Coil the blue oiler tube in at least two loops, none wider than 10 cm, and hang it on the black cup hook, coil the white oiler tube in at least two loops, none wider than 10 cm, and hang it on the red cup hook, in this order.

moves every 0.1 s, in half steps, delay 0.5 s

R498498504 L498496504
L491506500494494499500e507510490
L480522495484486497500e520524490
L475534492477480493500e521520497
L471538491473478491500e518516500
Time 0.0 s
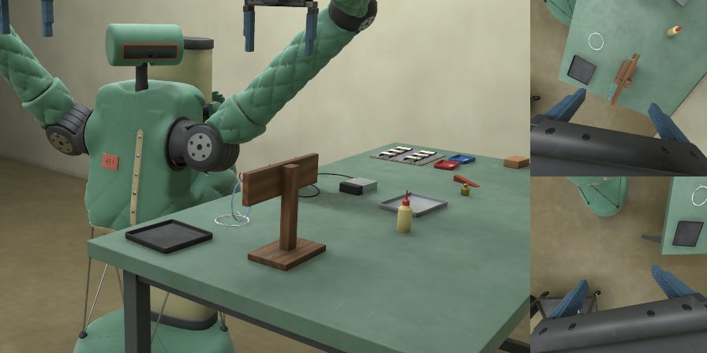C514 R369520617500600500590500457110e287488711 L504522561500600500590500457110e553499673

L469536491472478493500e518520495
L470534492472478493500e513516495
L470536492472476493500e507508495
L470536492472476493500e509512486
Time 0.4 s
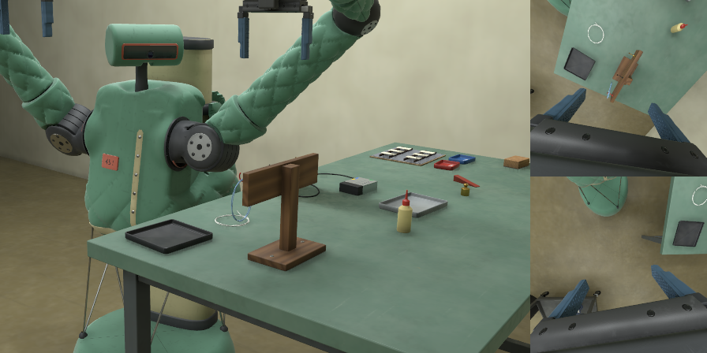C514 R369520617500600500590500457110e287488711 L502526560502600493593495464110e556502673

L473534491472478493500e503508486
L473534491472478493497e495500487
L472534493472476493500e486492487
L473534491472478493492e485492480
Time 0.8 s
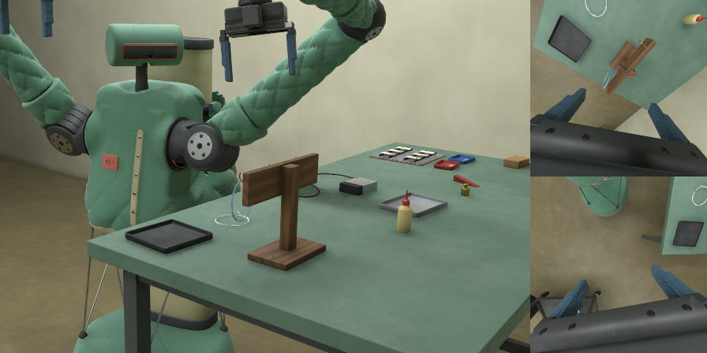C514 R369520617500600500590500457110e287488711 L495534557511596473597484483110e559505674

L477534489472478493500e489500468
L479536488472476493494e492506456
L482536487474478494500e482496458
L482534487474478494493e474488458
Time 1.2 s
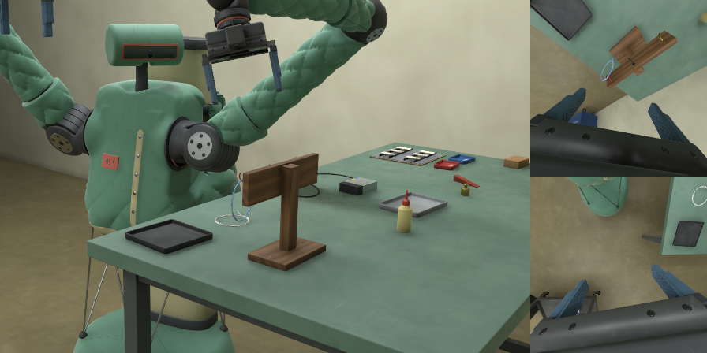C514 R369520617500600500590500457110e287488710 L490543555522588457597477504110e560506674

L481532489473478491500e474498448
L484534488473476491490e476508435
L487534485472476493500e468500438
L488534483472478493490e461494439
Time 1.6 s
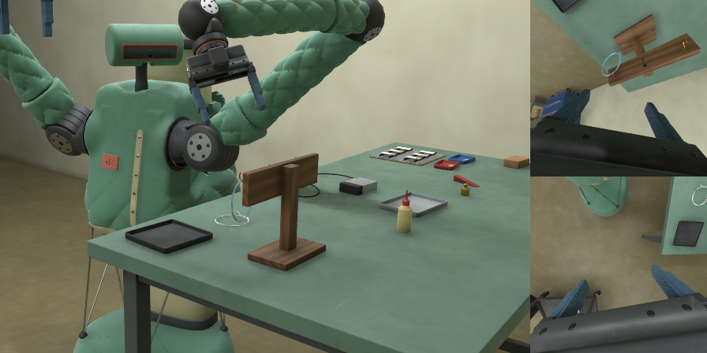C514 R369520617500600500590500457110e287488710 L485551551536576445593475527096e558505669

L488532483472478493500e453492437
L490532484472476493488e441484438
L490532484473476491500e442492432
L490532484473478491489e455512423
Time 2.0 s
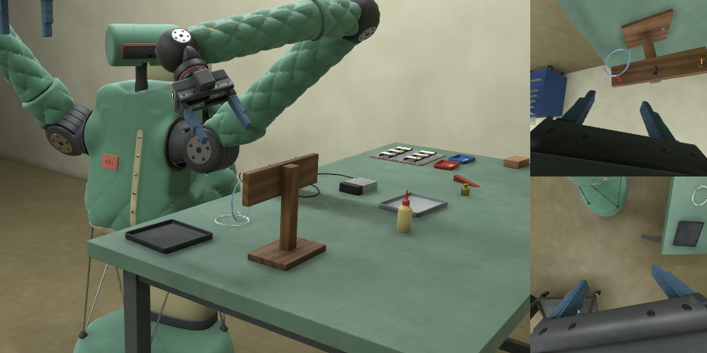C514 R369520617500600500590500457110e287488711 L481559548550562439585478547079e553505659

L493534483472478493500e454516420
L494532484472476493488e438504426
L492532485472476493500
L489530486473478491490
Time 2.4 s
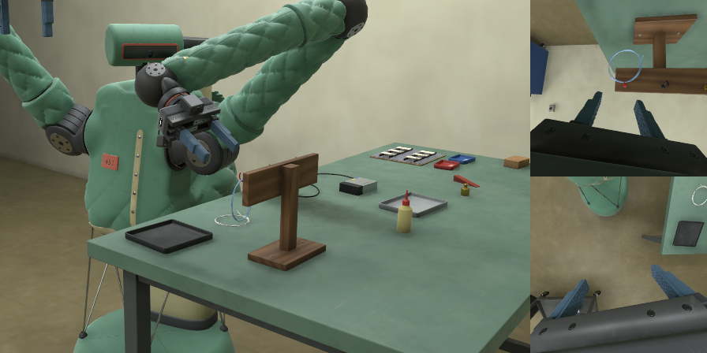C514 R369520617500600500590500457110e287488711 L479567544564546438574485566057e544502648

L491530487473478491500
L493528488477480493500
L495522491484486497500
L498508499492494498500
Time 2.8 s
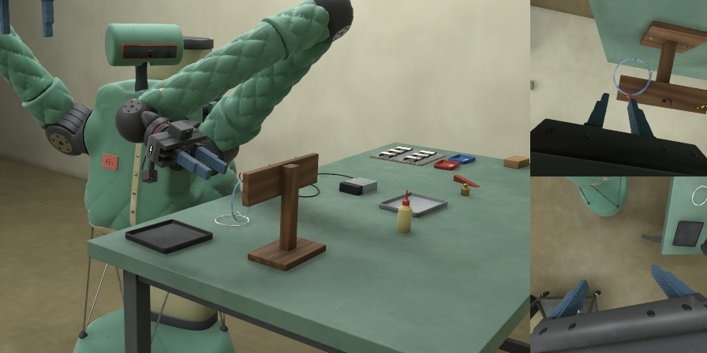C514 R369520617500600500590500457110e287488711 L478575539577529443560496580034e533503633

L500496504
hold
hold
hold
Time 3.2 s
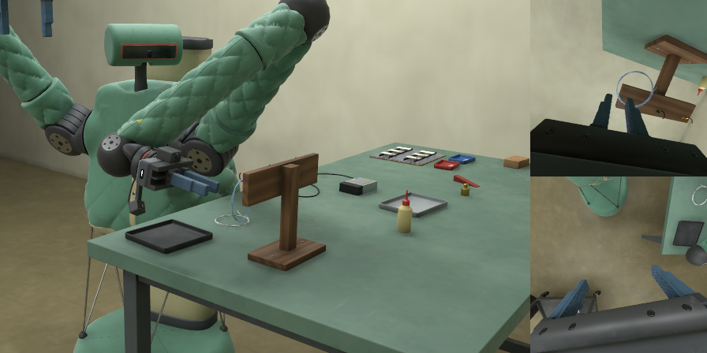C514 R369520617500600500590500457110e287488711 L476583536586515452548509587024e519504621

hold
hold
L500494504
hold
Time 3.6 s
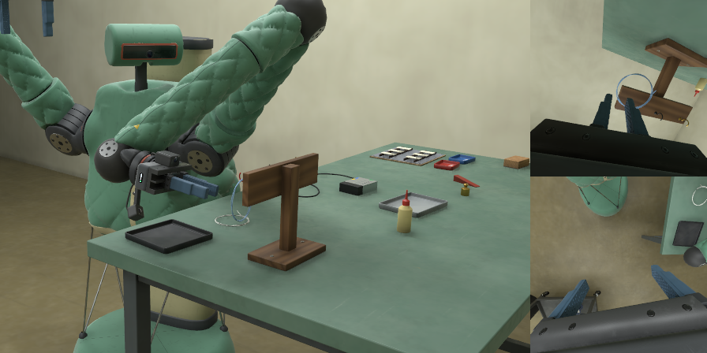C514 R369520617500600500590500457110e287488711 L476583536587514452546511588024e517505618

hold
hold
L513502491
L527506480
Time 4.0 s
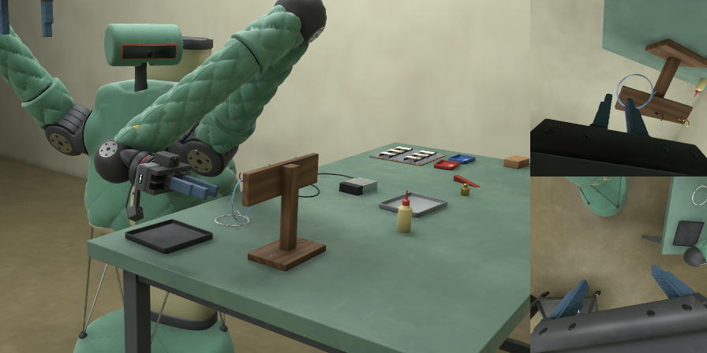C514 R369520617500600500590500457110e287488711 L476583536587514452547511588024e517505618

L535508477
L535506477
L531504482
L524500487
L513496495
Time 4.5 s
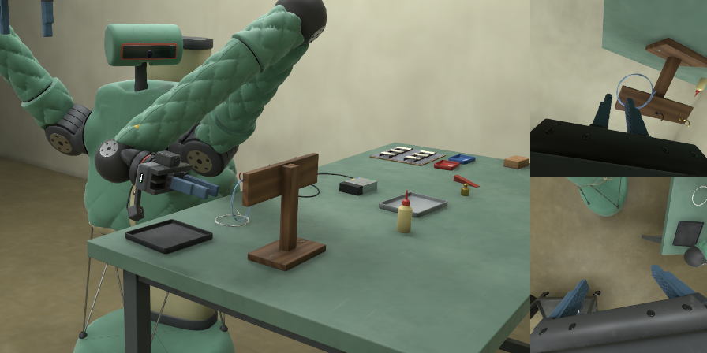C514 R369520617500600500590500457110e287488711 L477583535587514452547511588024e518505618

L504496500
hold
L499496502500500500476
Le486500491
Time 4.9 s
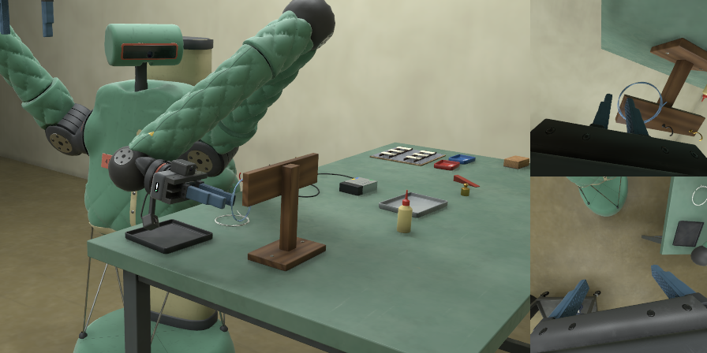C514 R369520617500600500590500457110e287488711 L484586530587514452546511588024e522508618

hold
hold
hold
hold
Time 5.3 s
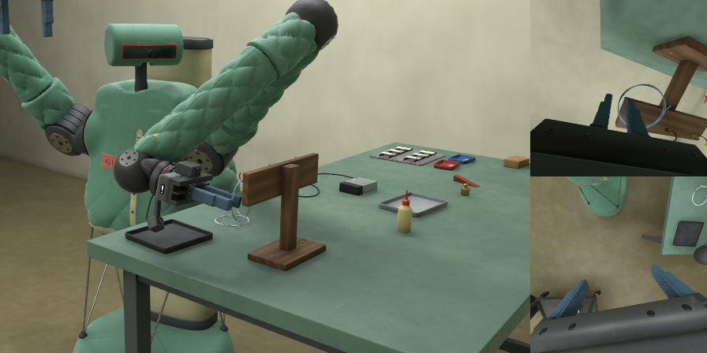C514 R369520617500600500590500457110e287488711 L486586529587514452547511588024e523508619

hold
L498496504
L497494505
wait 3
L499478502
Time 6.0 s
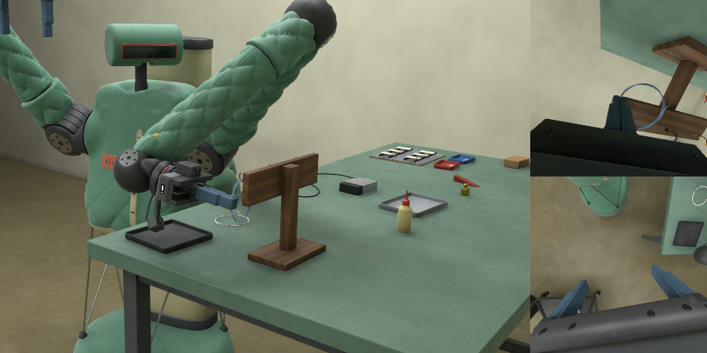C514 R369520617500600500590500457110e287488711 L486586529587514452546510588000e523508619

L496462505
L483462516
L473472529
L475486541504506500500
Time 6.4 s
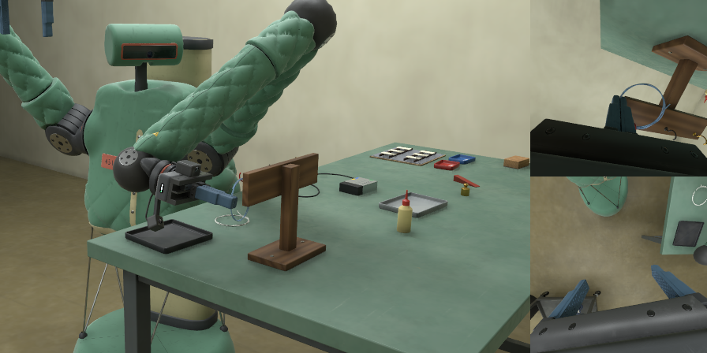C514 R369520617500600500590500457110e287488711 L486586529587514452547511588000e523508619

L487494554510514498500
L513500560512520497500e542494542
L531502560514526498500e562498559
L537504558516528499500
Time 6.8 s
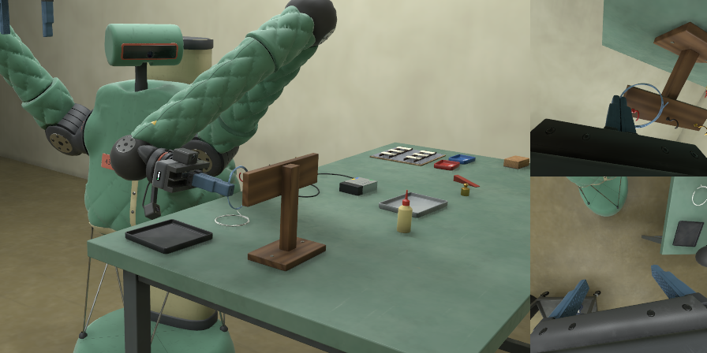C514 R369520617500600500590500457110e287488711 L484580531587514452547511588000e523506622

L536506555517526497500
L528506547514520498500
L518502536510514498500
L508500520505508498500
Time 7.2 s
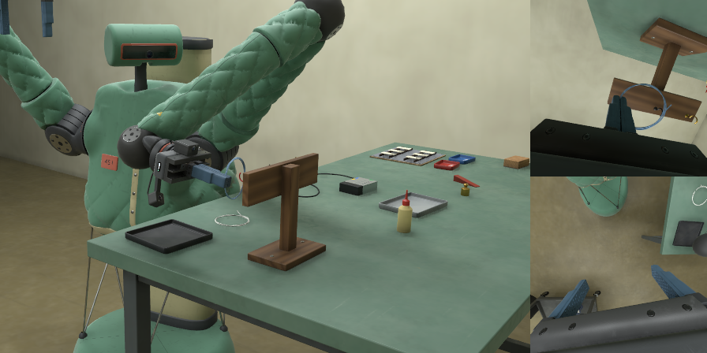C514 R369520617500600500590500457110e287488711 L484579542581517443557503582000e528503629

hold
hold
hold
hold
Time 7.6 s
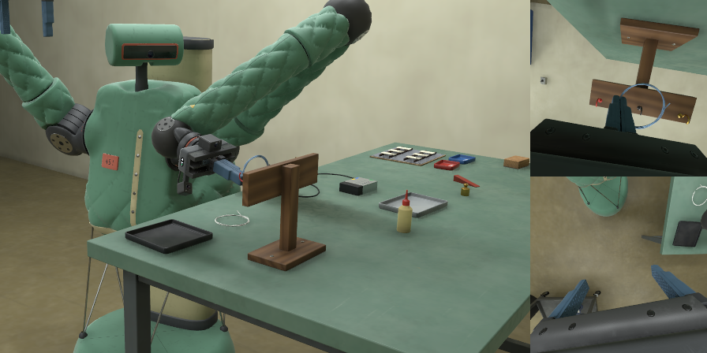C514 R369520617500600500590500457110e287488711 L491581552570523432571494570000e545505645

L501494503
hold
L512496494
L523496485e507506499
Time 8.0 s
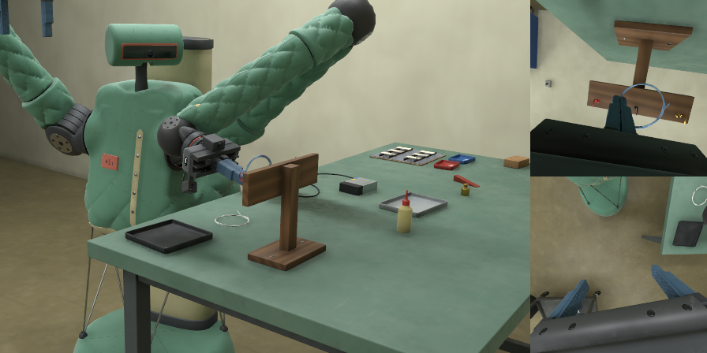C514 R369520617500600500590500457110e287488710 L491582554568524431572492568000e549506648

L529498481e509508500
L527502482e509510495
L516510490e504512487
L503518499e497510479
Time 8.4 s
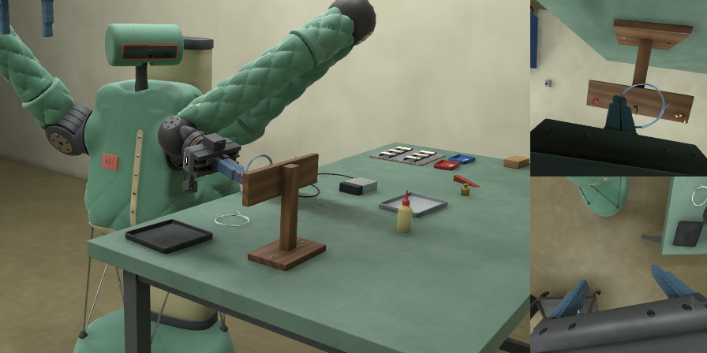C514 R369520617500600500590500457110e287488710 L492581554568524431572492569000e549506648

L496522505
L495520506
L497512505
hold
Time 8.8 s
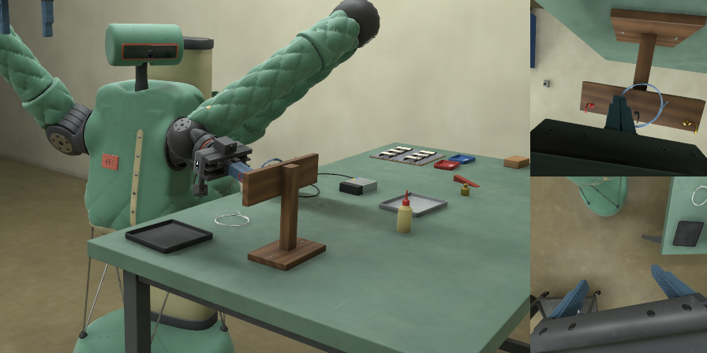C514 R369520617500600500590500457110e287488711 L498582549568524431572493569000e551508650

hold
hold
hold
L499496502500500500524
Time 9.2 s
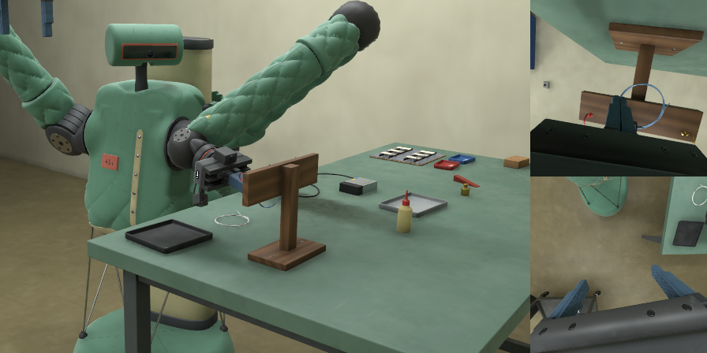C514 R369520617500600500590500457110e287488711 L497587549568524431572492569000e551510647

hold
hold
hold
L494496508
L479494521
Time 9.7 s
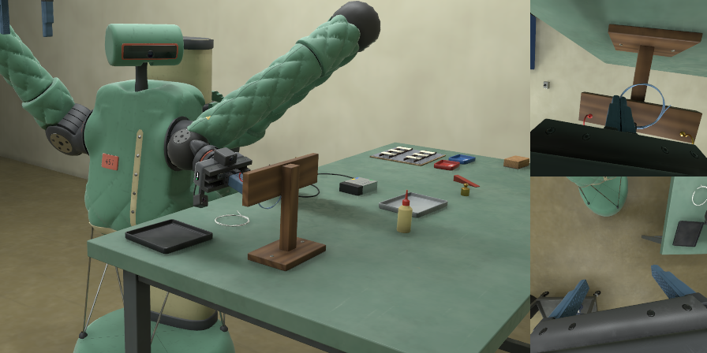C514 R369520617500600500590500457110e287488711 L497588549568524431572492569000e551510646

L466490533e477488484
L462490537e474484485
L467492531
L482494518
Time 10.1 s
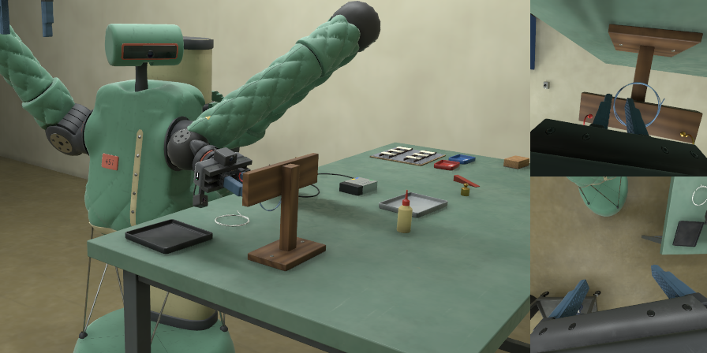C514 R369520617500600500590500457110e287488711 L497588549568524431572492569024e551510646

hold
hold
hold
hold
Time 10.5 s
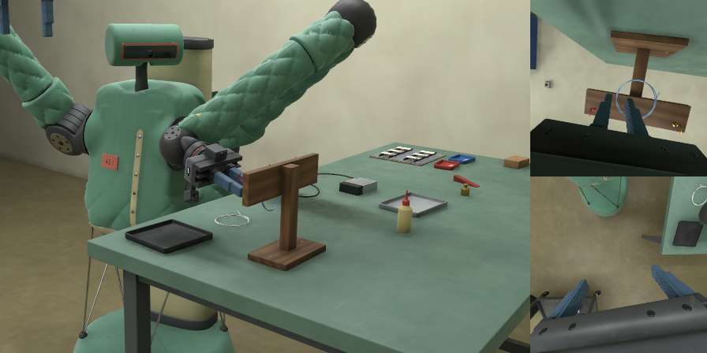C514 R369520617500600500590500457110e287488711 L491587555568524431572492569024e548507645

hold
L495504515508496511500
L493514528515494523500
L495516533519492529500
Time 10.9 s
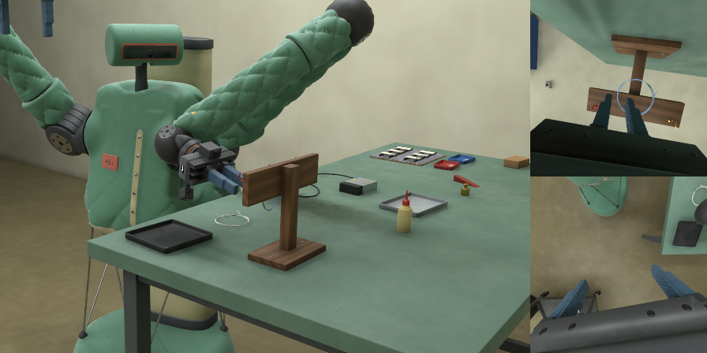C514 R369520617500600500590500457110e287488710 L489586557568524431572492569024e547507645

L494518535521492530500
L492518534521492530500e535536506
L491518533521490530500e534538503
L490516535522490528500
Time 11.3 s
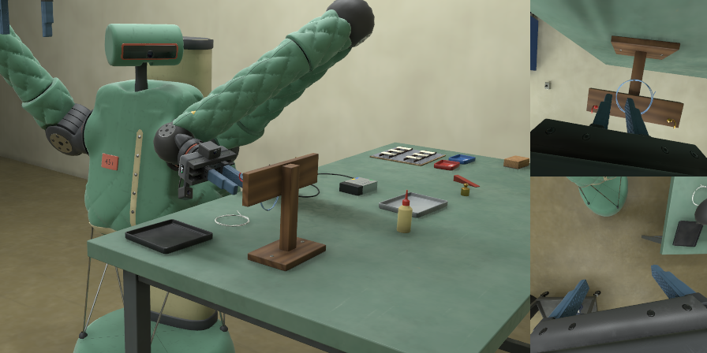C514 R369520617500600500590500457110e287488711 L489587558568528432572493569024e548508645

L490516535521492530500
L492516534519492529500
L492516534521492530500
L491514533522492528500
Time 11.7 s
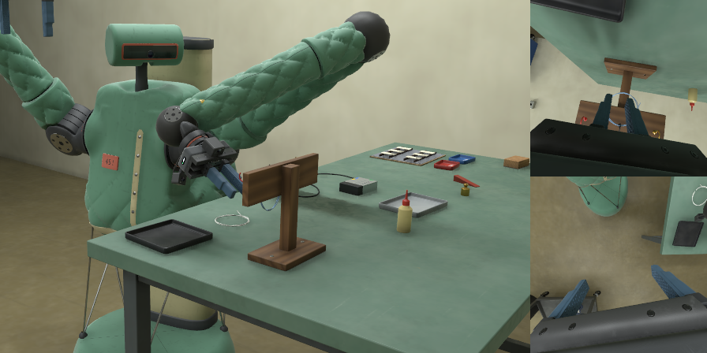C514 R369520617500600500590500457110e287488711 L488592565563552442569498573024e558516648

L488514534520490527500
L488514534521490530500
L487514536521492530500
L490512535520492527500
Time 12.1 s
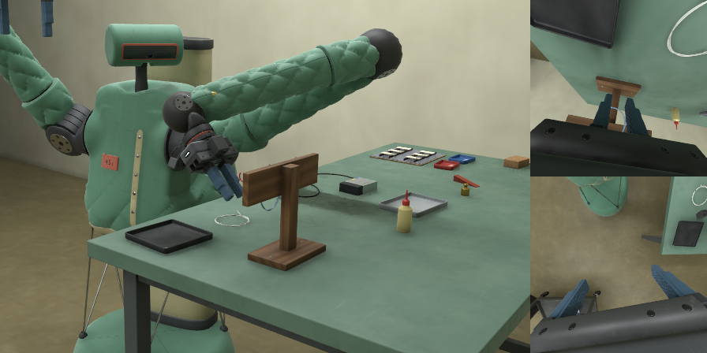C514 R369520617500600500590500457110e287488710 L485596572552573455564501577024e567527650

L489512537521490530500
L487512536521490530500
L488512534522492528500
L488510534520494527500
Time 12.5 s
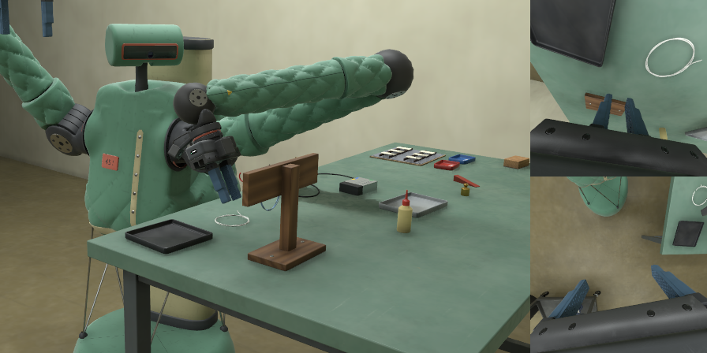C514 R369520617500600500590500457110e287488710 L483600579536589471558503581024e575539651

L489506532517494524500
L493502519509496513500
L497498507503498504500
hold
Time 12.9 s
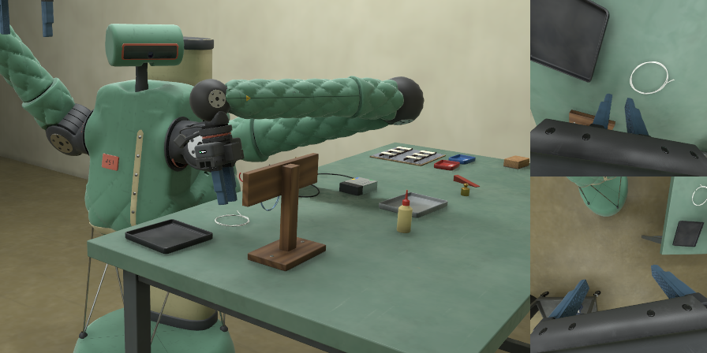C514 R369520617500600500590500457110e287488710 L481603586516598488552502585024e583555652

hold
hold
hold
L500498504
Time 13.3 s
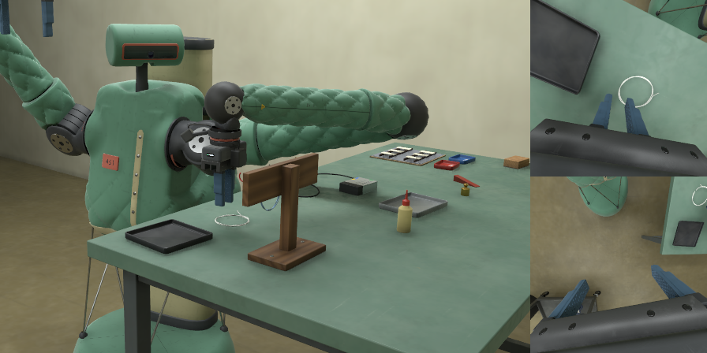C514 R369520617500600500590500457110e287488711 L479605592500600500548500588024e586563655

L503498504
hold
hold
hold
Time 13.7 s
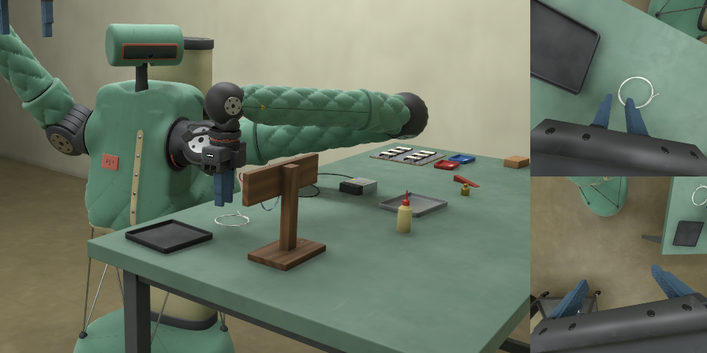C514 R369520617500600500590500457110e287488710 L478605592500600500548500588024e586563655

L498514504
L497532505
L498540504
L498540504
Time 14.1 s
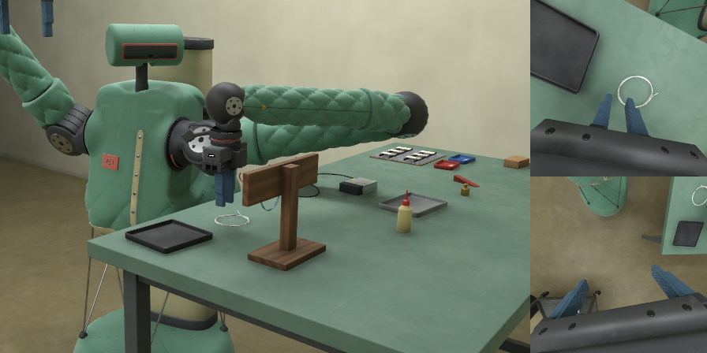C514 R369520617500600500590500457110e287488711 L479605592500600500548500588024e587563656

L496534503
L499526502
L499512502
hold
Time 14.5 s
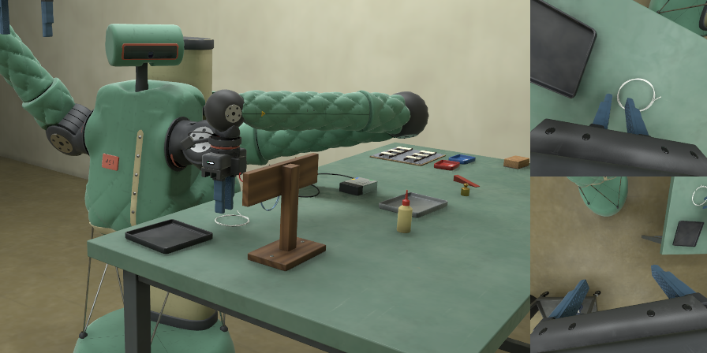C514 R369520617500600500590500457110e287488710 L479610592500600500548500588024e587563656

L499498502500500500476
hold
hold
hold
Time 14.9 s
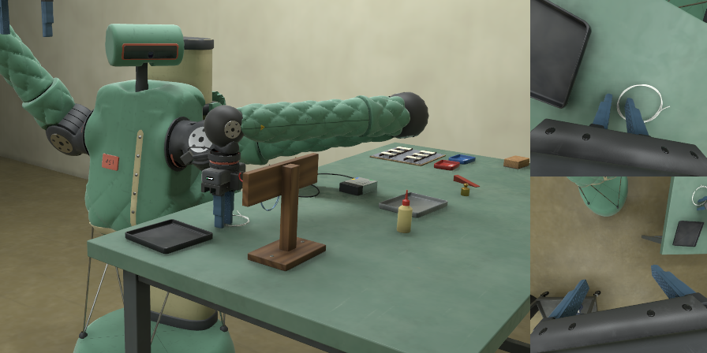C514 R369520617500600500590500457110e287488710 L479618592500600500548500588024e587563656

hold
hold
L502474501495500493500e499514484
L504450500490502484500e494518471
L503440499489502481500e491522460
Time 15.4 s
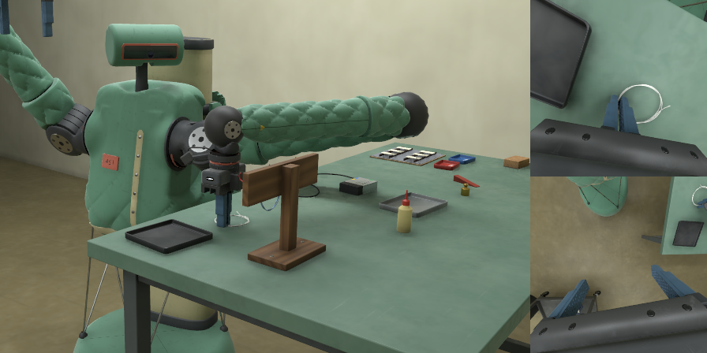C514 R369520617500600500590500457110e287488710 L478618592500600500548500588000e587563656

L504440497487502480500e487526454
L505440494485502480500e482470478
L505446485486502478500e470398503
L502450479485504475500e459376507
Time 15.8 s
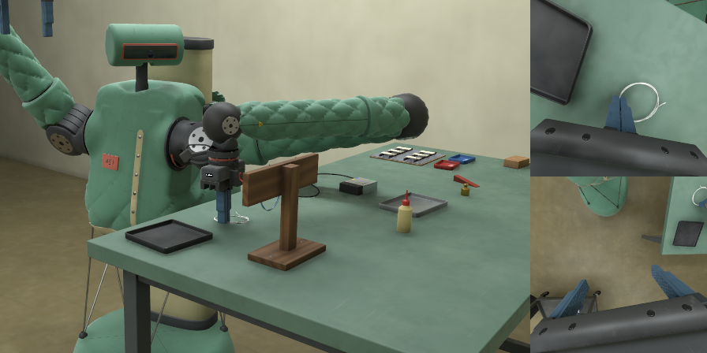C514 R369520617500600500590500457110e287488710 L479614592504600497548500588000e587564655

L498458468483504472500e447372503
R499498502 L499468455481504471500e437380496
L498476448481504471500
L498478444481504471500
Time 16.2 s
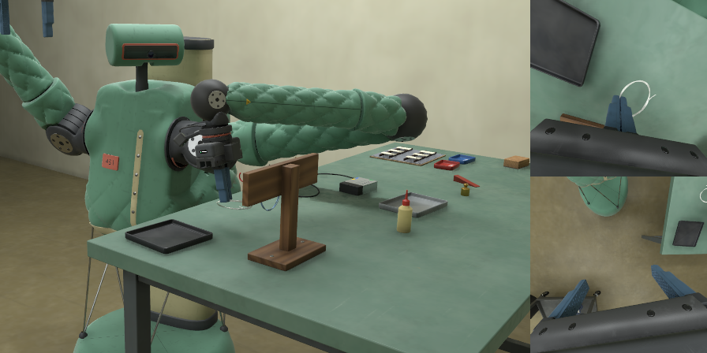C514 R369520617500600501590500457110e287488710 L480602590519597488550502587000e584563650

L497480443481504471500
L496480445479504470500
L496480445479504470500
L496478445479504470500
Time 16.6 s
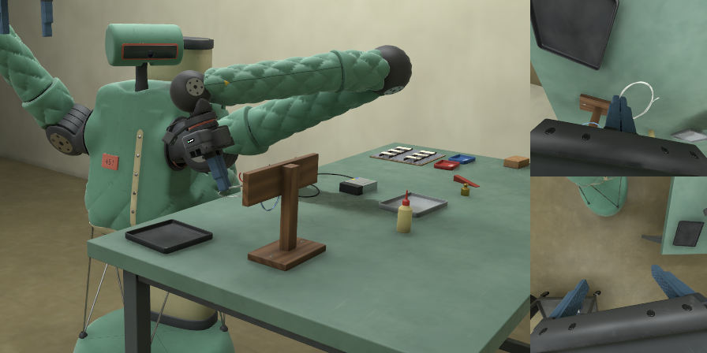C514 R368520617500600500590500457110e287488710 L480594582538589475553501585000e573535651

L496478445479504470500
L496478445479506470500e434470457
L495478446479506470500e439482452
L495478446479504470500e431476455
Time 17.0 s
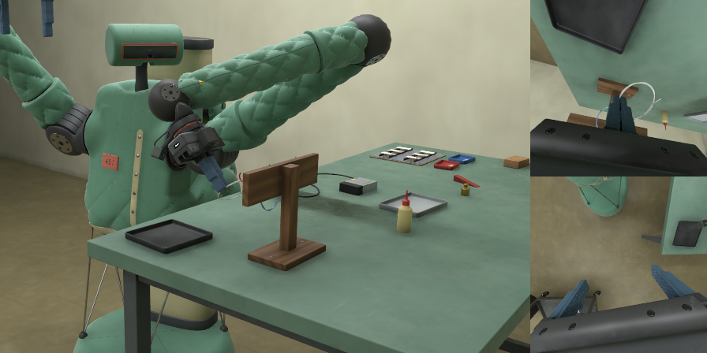C514 R369520617500600500590500457110e287488710 L479591569556573462555501584000e558517646

L493478446479504470500
L490476446480504468500
L491476449481504471500e435490455
L491478454484504474500e462514450
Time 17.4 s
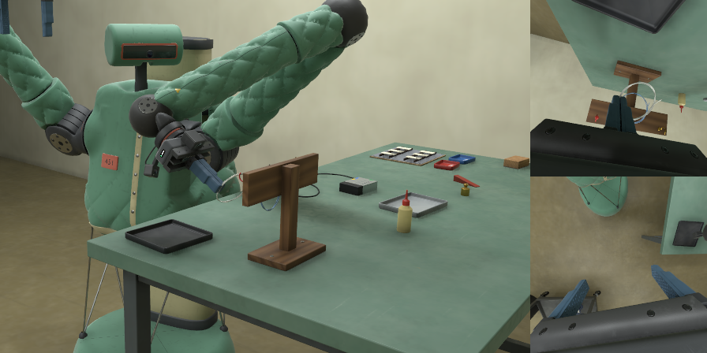C514 R369520617500600500590500457110e287488710 L478587556569553451558500582000e543507640

L497486470488502483500e483520461
hold
hold
hold
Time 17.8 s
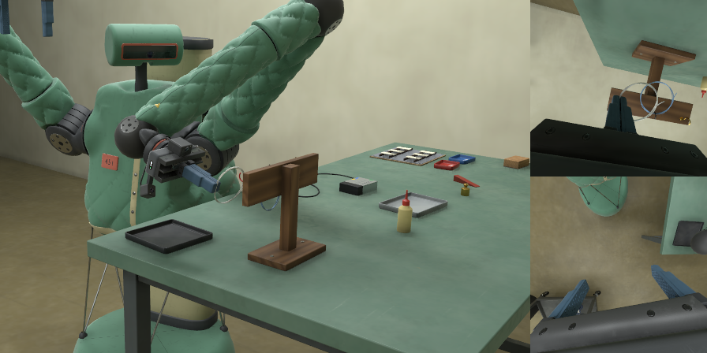C514 R369520617500600500590500457110e287488710 L477583544577527443560498580000e528500632

hold
hold
L500498500
hold
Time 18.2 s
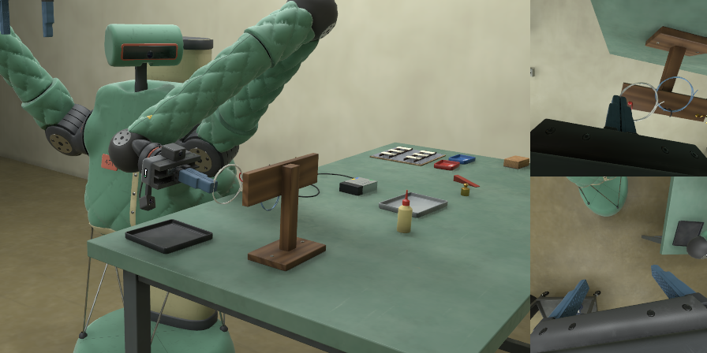C514 R369520617500600501590500457110e287488710 L476581538579516440561498580000e524503626

L499496502
hold
hold
hold
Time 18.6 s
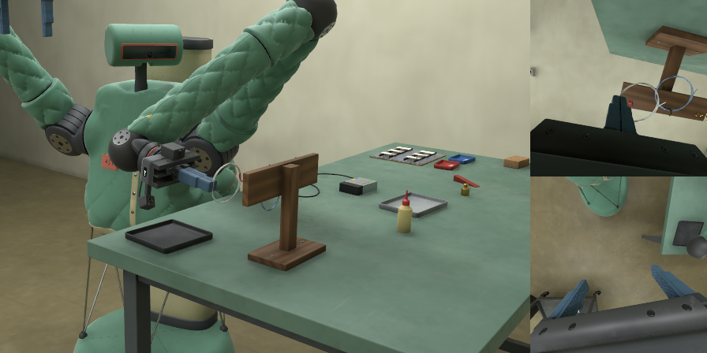C514 R369520617500600500590500457110e287488711 L476581538579516440561498579000e524502626

hold
hold
L512496493500502500500
L527494482500504500500
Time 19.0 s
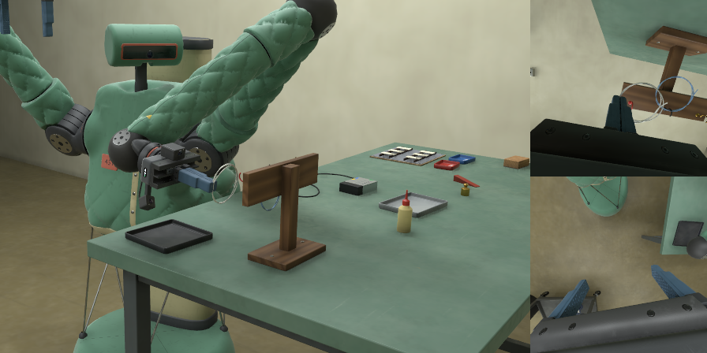C514 R369520617500600500590500457110e287488711 L476581538579516440561498580000e523503626

L534494476500504500500
L531498477500504500500
L518508486
L506518496
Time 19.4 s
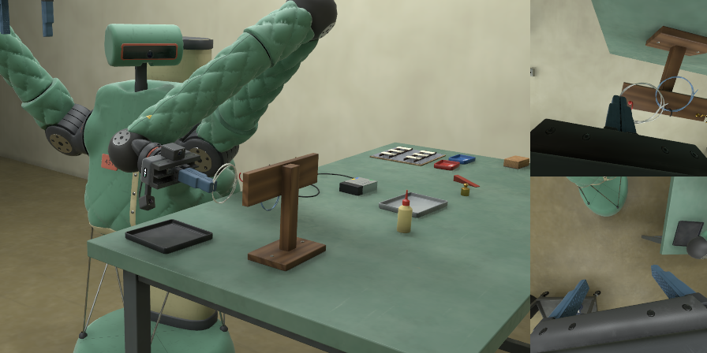C514 R369520617500600500590500457110e287488710 L476581538579516440561498579000e523503626

L496522503e485508477
L495522506
L497512505
hold
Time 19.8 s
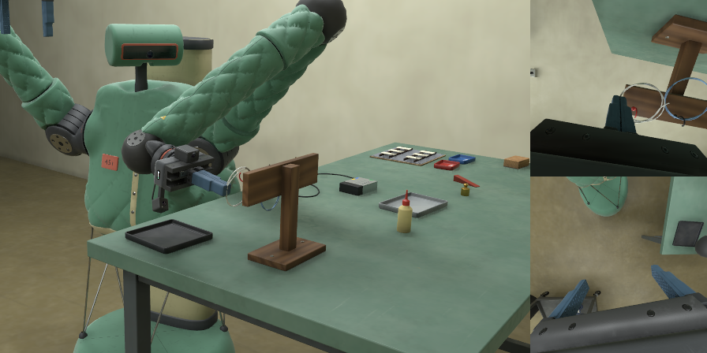C514 R369520617500600500590500457110e287488711 L483581532577516438563498578000e529505628

hold
L498496504
hold
hold
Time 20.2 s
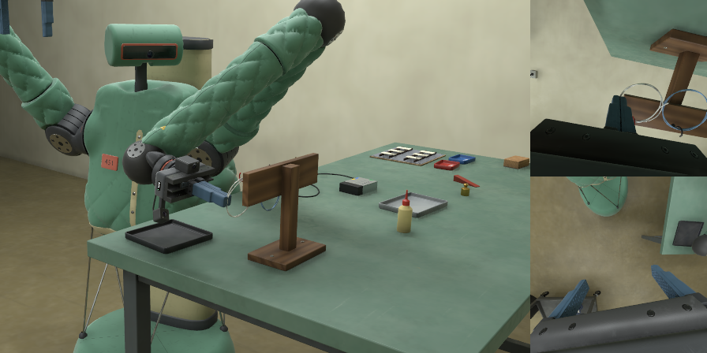C514 R369520617500600500590500457110e287488710 L483586532577516438563497578000e528506625

L498496504
hold
L498494504
hold
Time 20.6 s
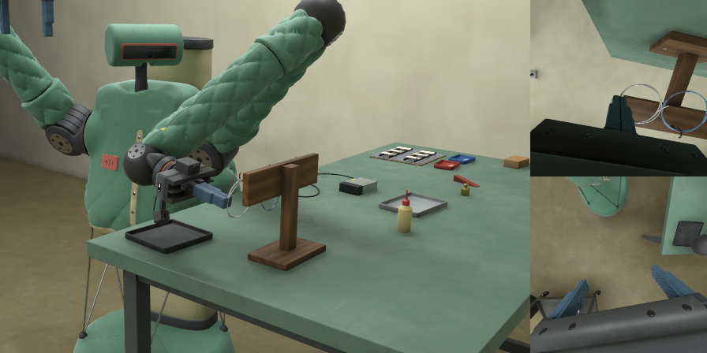C514 R369520617500600500590500457110e287488711 L483587532577516438563498578000e528506625

hold
hold
L499498502500500500524
hold
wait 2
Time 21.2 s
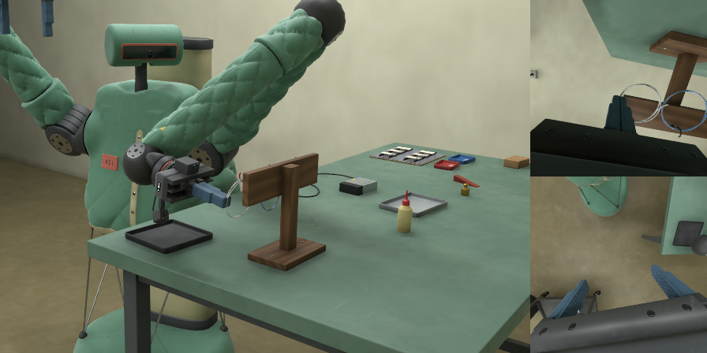C514 R369520617500600500590500457110e287488711 L483586533577516438563498578000e528506625

hold
hold
L491494509
L477492520
L460486527
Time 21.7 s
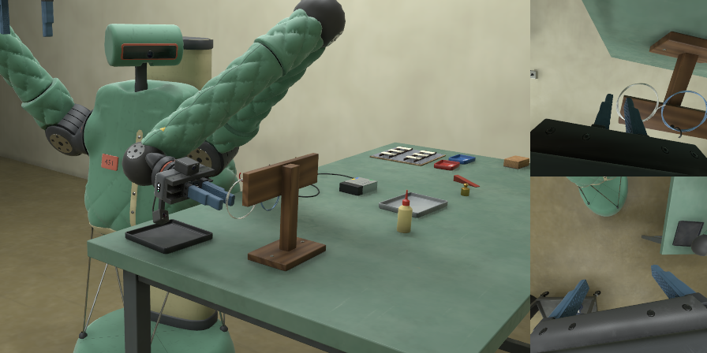C514 R369520617500600500590500457110e287488711 L483587532577516438563498578024e528506625

L446476529
L438464523e450478489
R498498504 L438456514e446474492
L447456508
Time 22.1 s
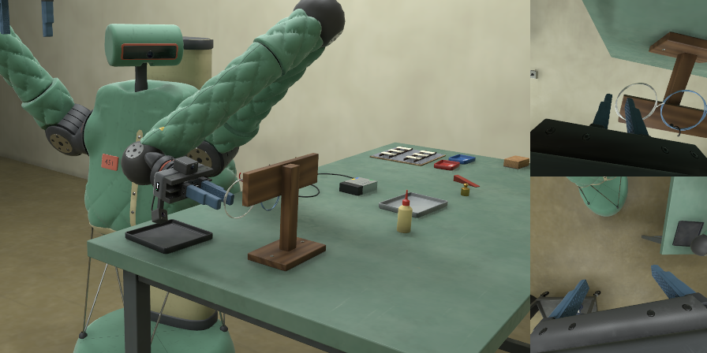C514 R369520617500600500590500457110e287488711 L481586533577516438563498578024e528506625

L462466506e476498486
L476478504e494512481
L492490503
hold
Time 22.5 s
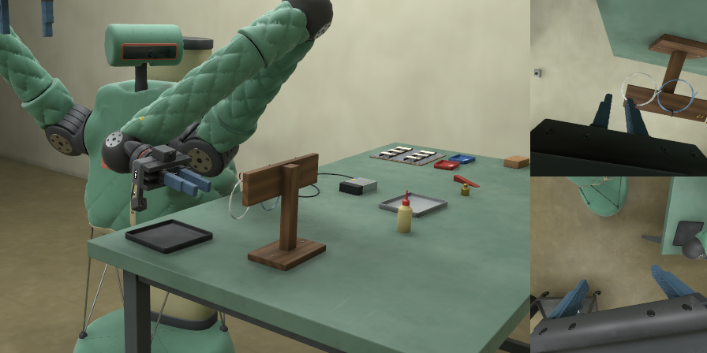C514 R369520617500600500590500457110e287488711 L469581538577516438563498577024e521503624

L498494504
hold
hold
hold
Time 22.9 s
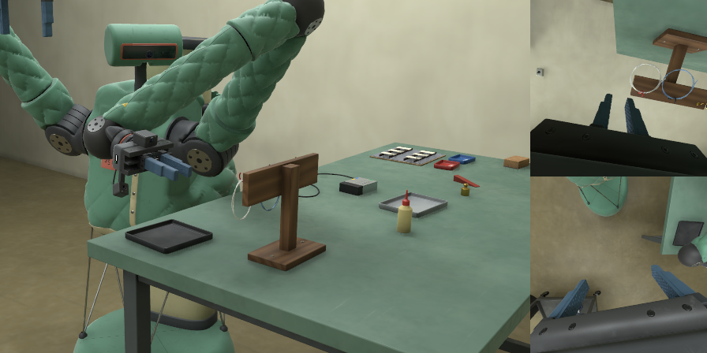C514 R369520617500600500590500457110e287488710 L462575539577516438563498578024e517501623

hold
hold
hold
hold
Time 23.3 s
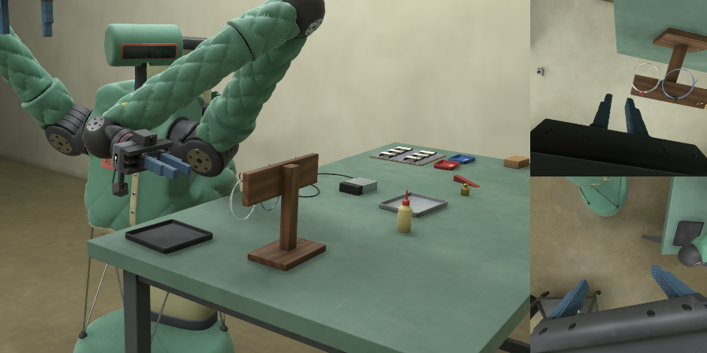C514 R369520617500600500590500457110e287488711 L462575539577516438563498578024e517501623

hold
hold
hold
hold
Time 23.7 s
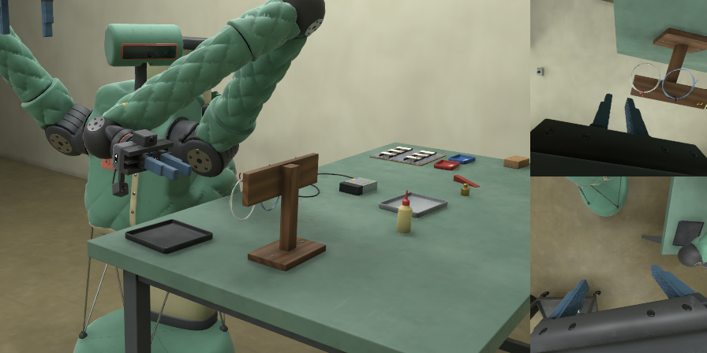C514 R369520617500600500590500457110e287488711 L462575539577516438563498578024e517501623

hold
hold
hold
hold
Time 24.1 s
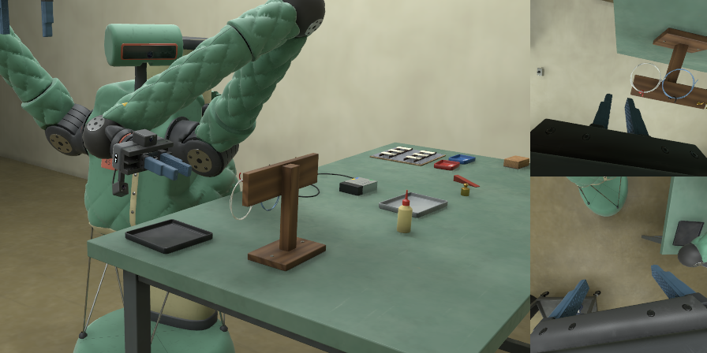C514 R369520617500600500590500457110e287488711 L462575539577516438563498578024e517501623

hold
hold
hold
hold
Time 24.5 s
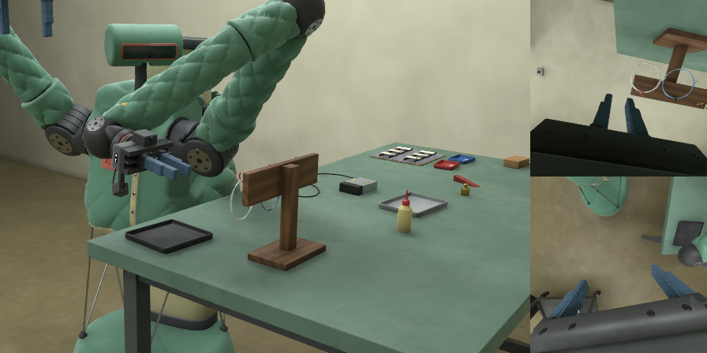C514 R369520617500600500590500457110e287488711 L462575539577516438563498578024e517501623

done
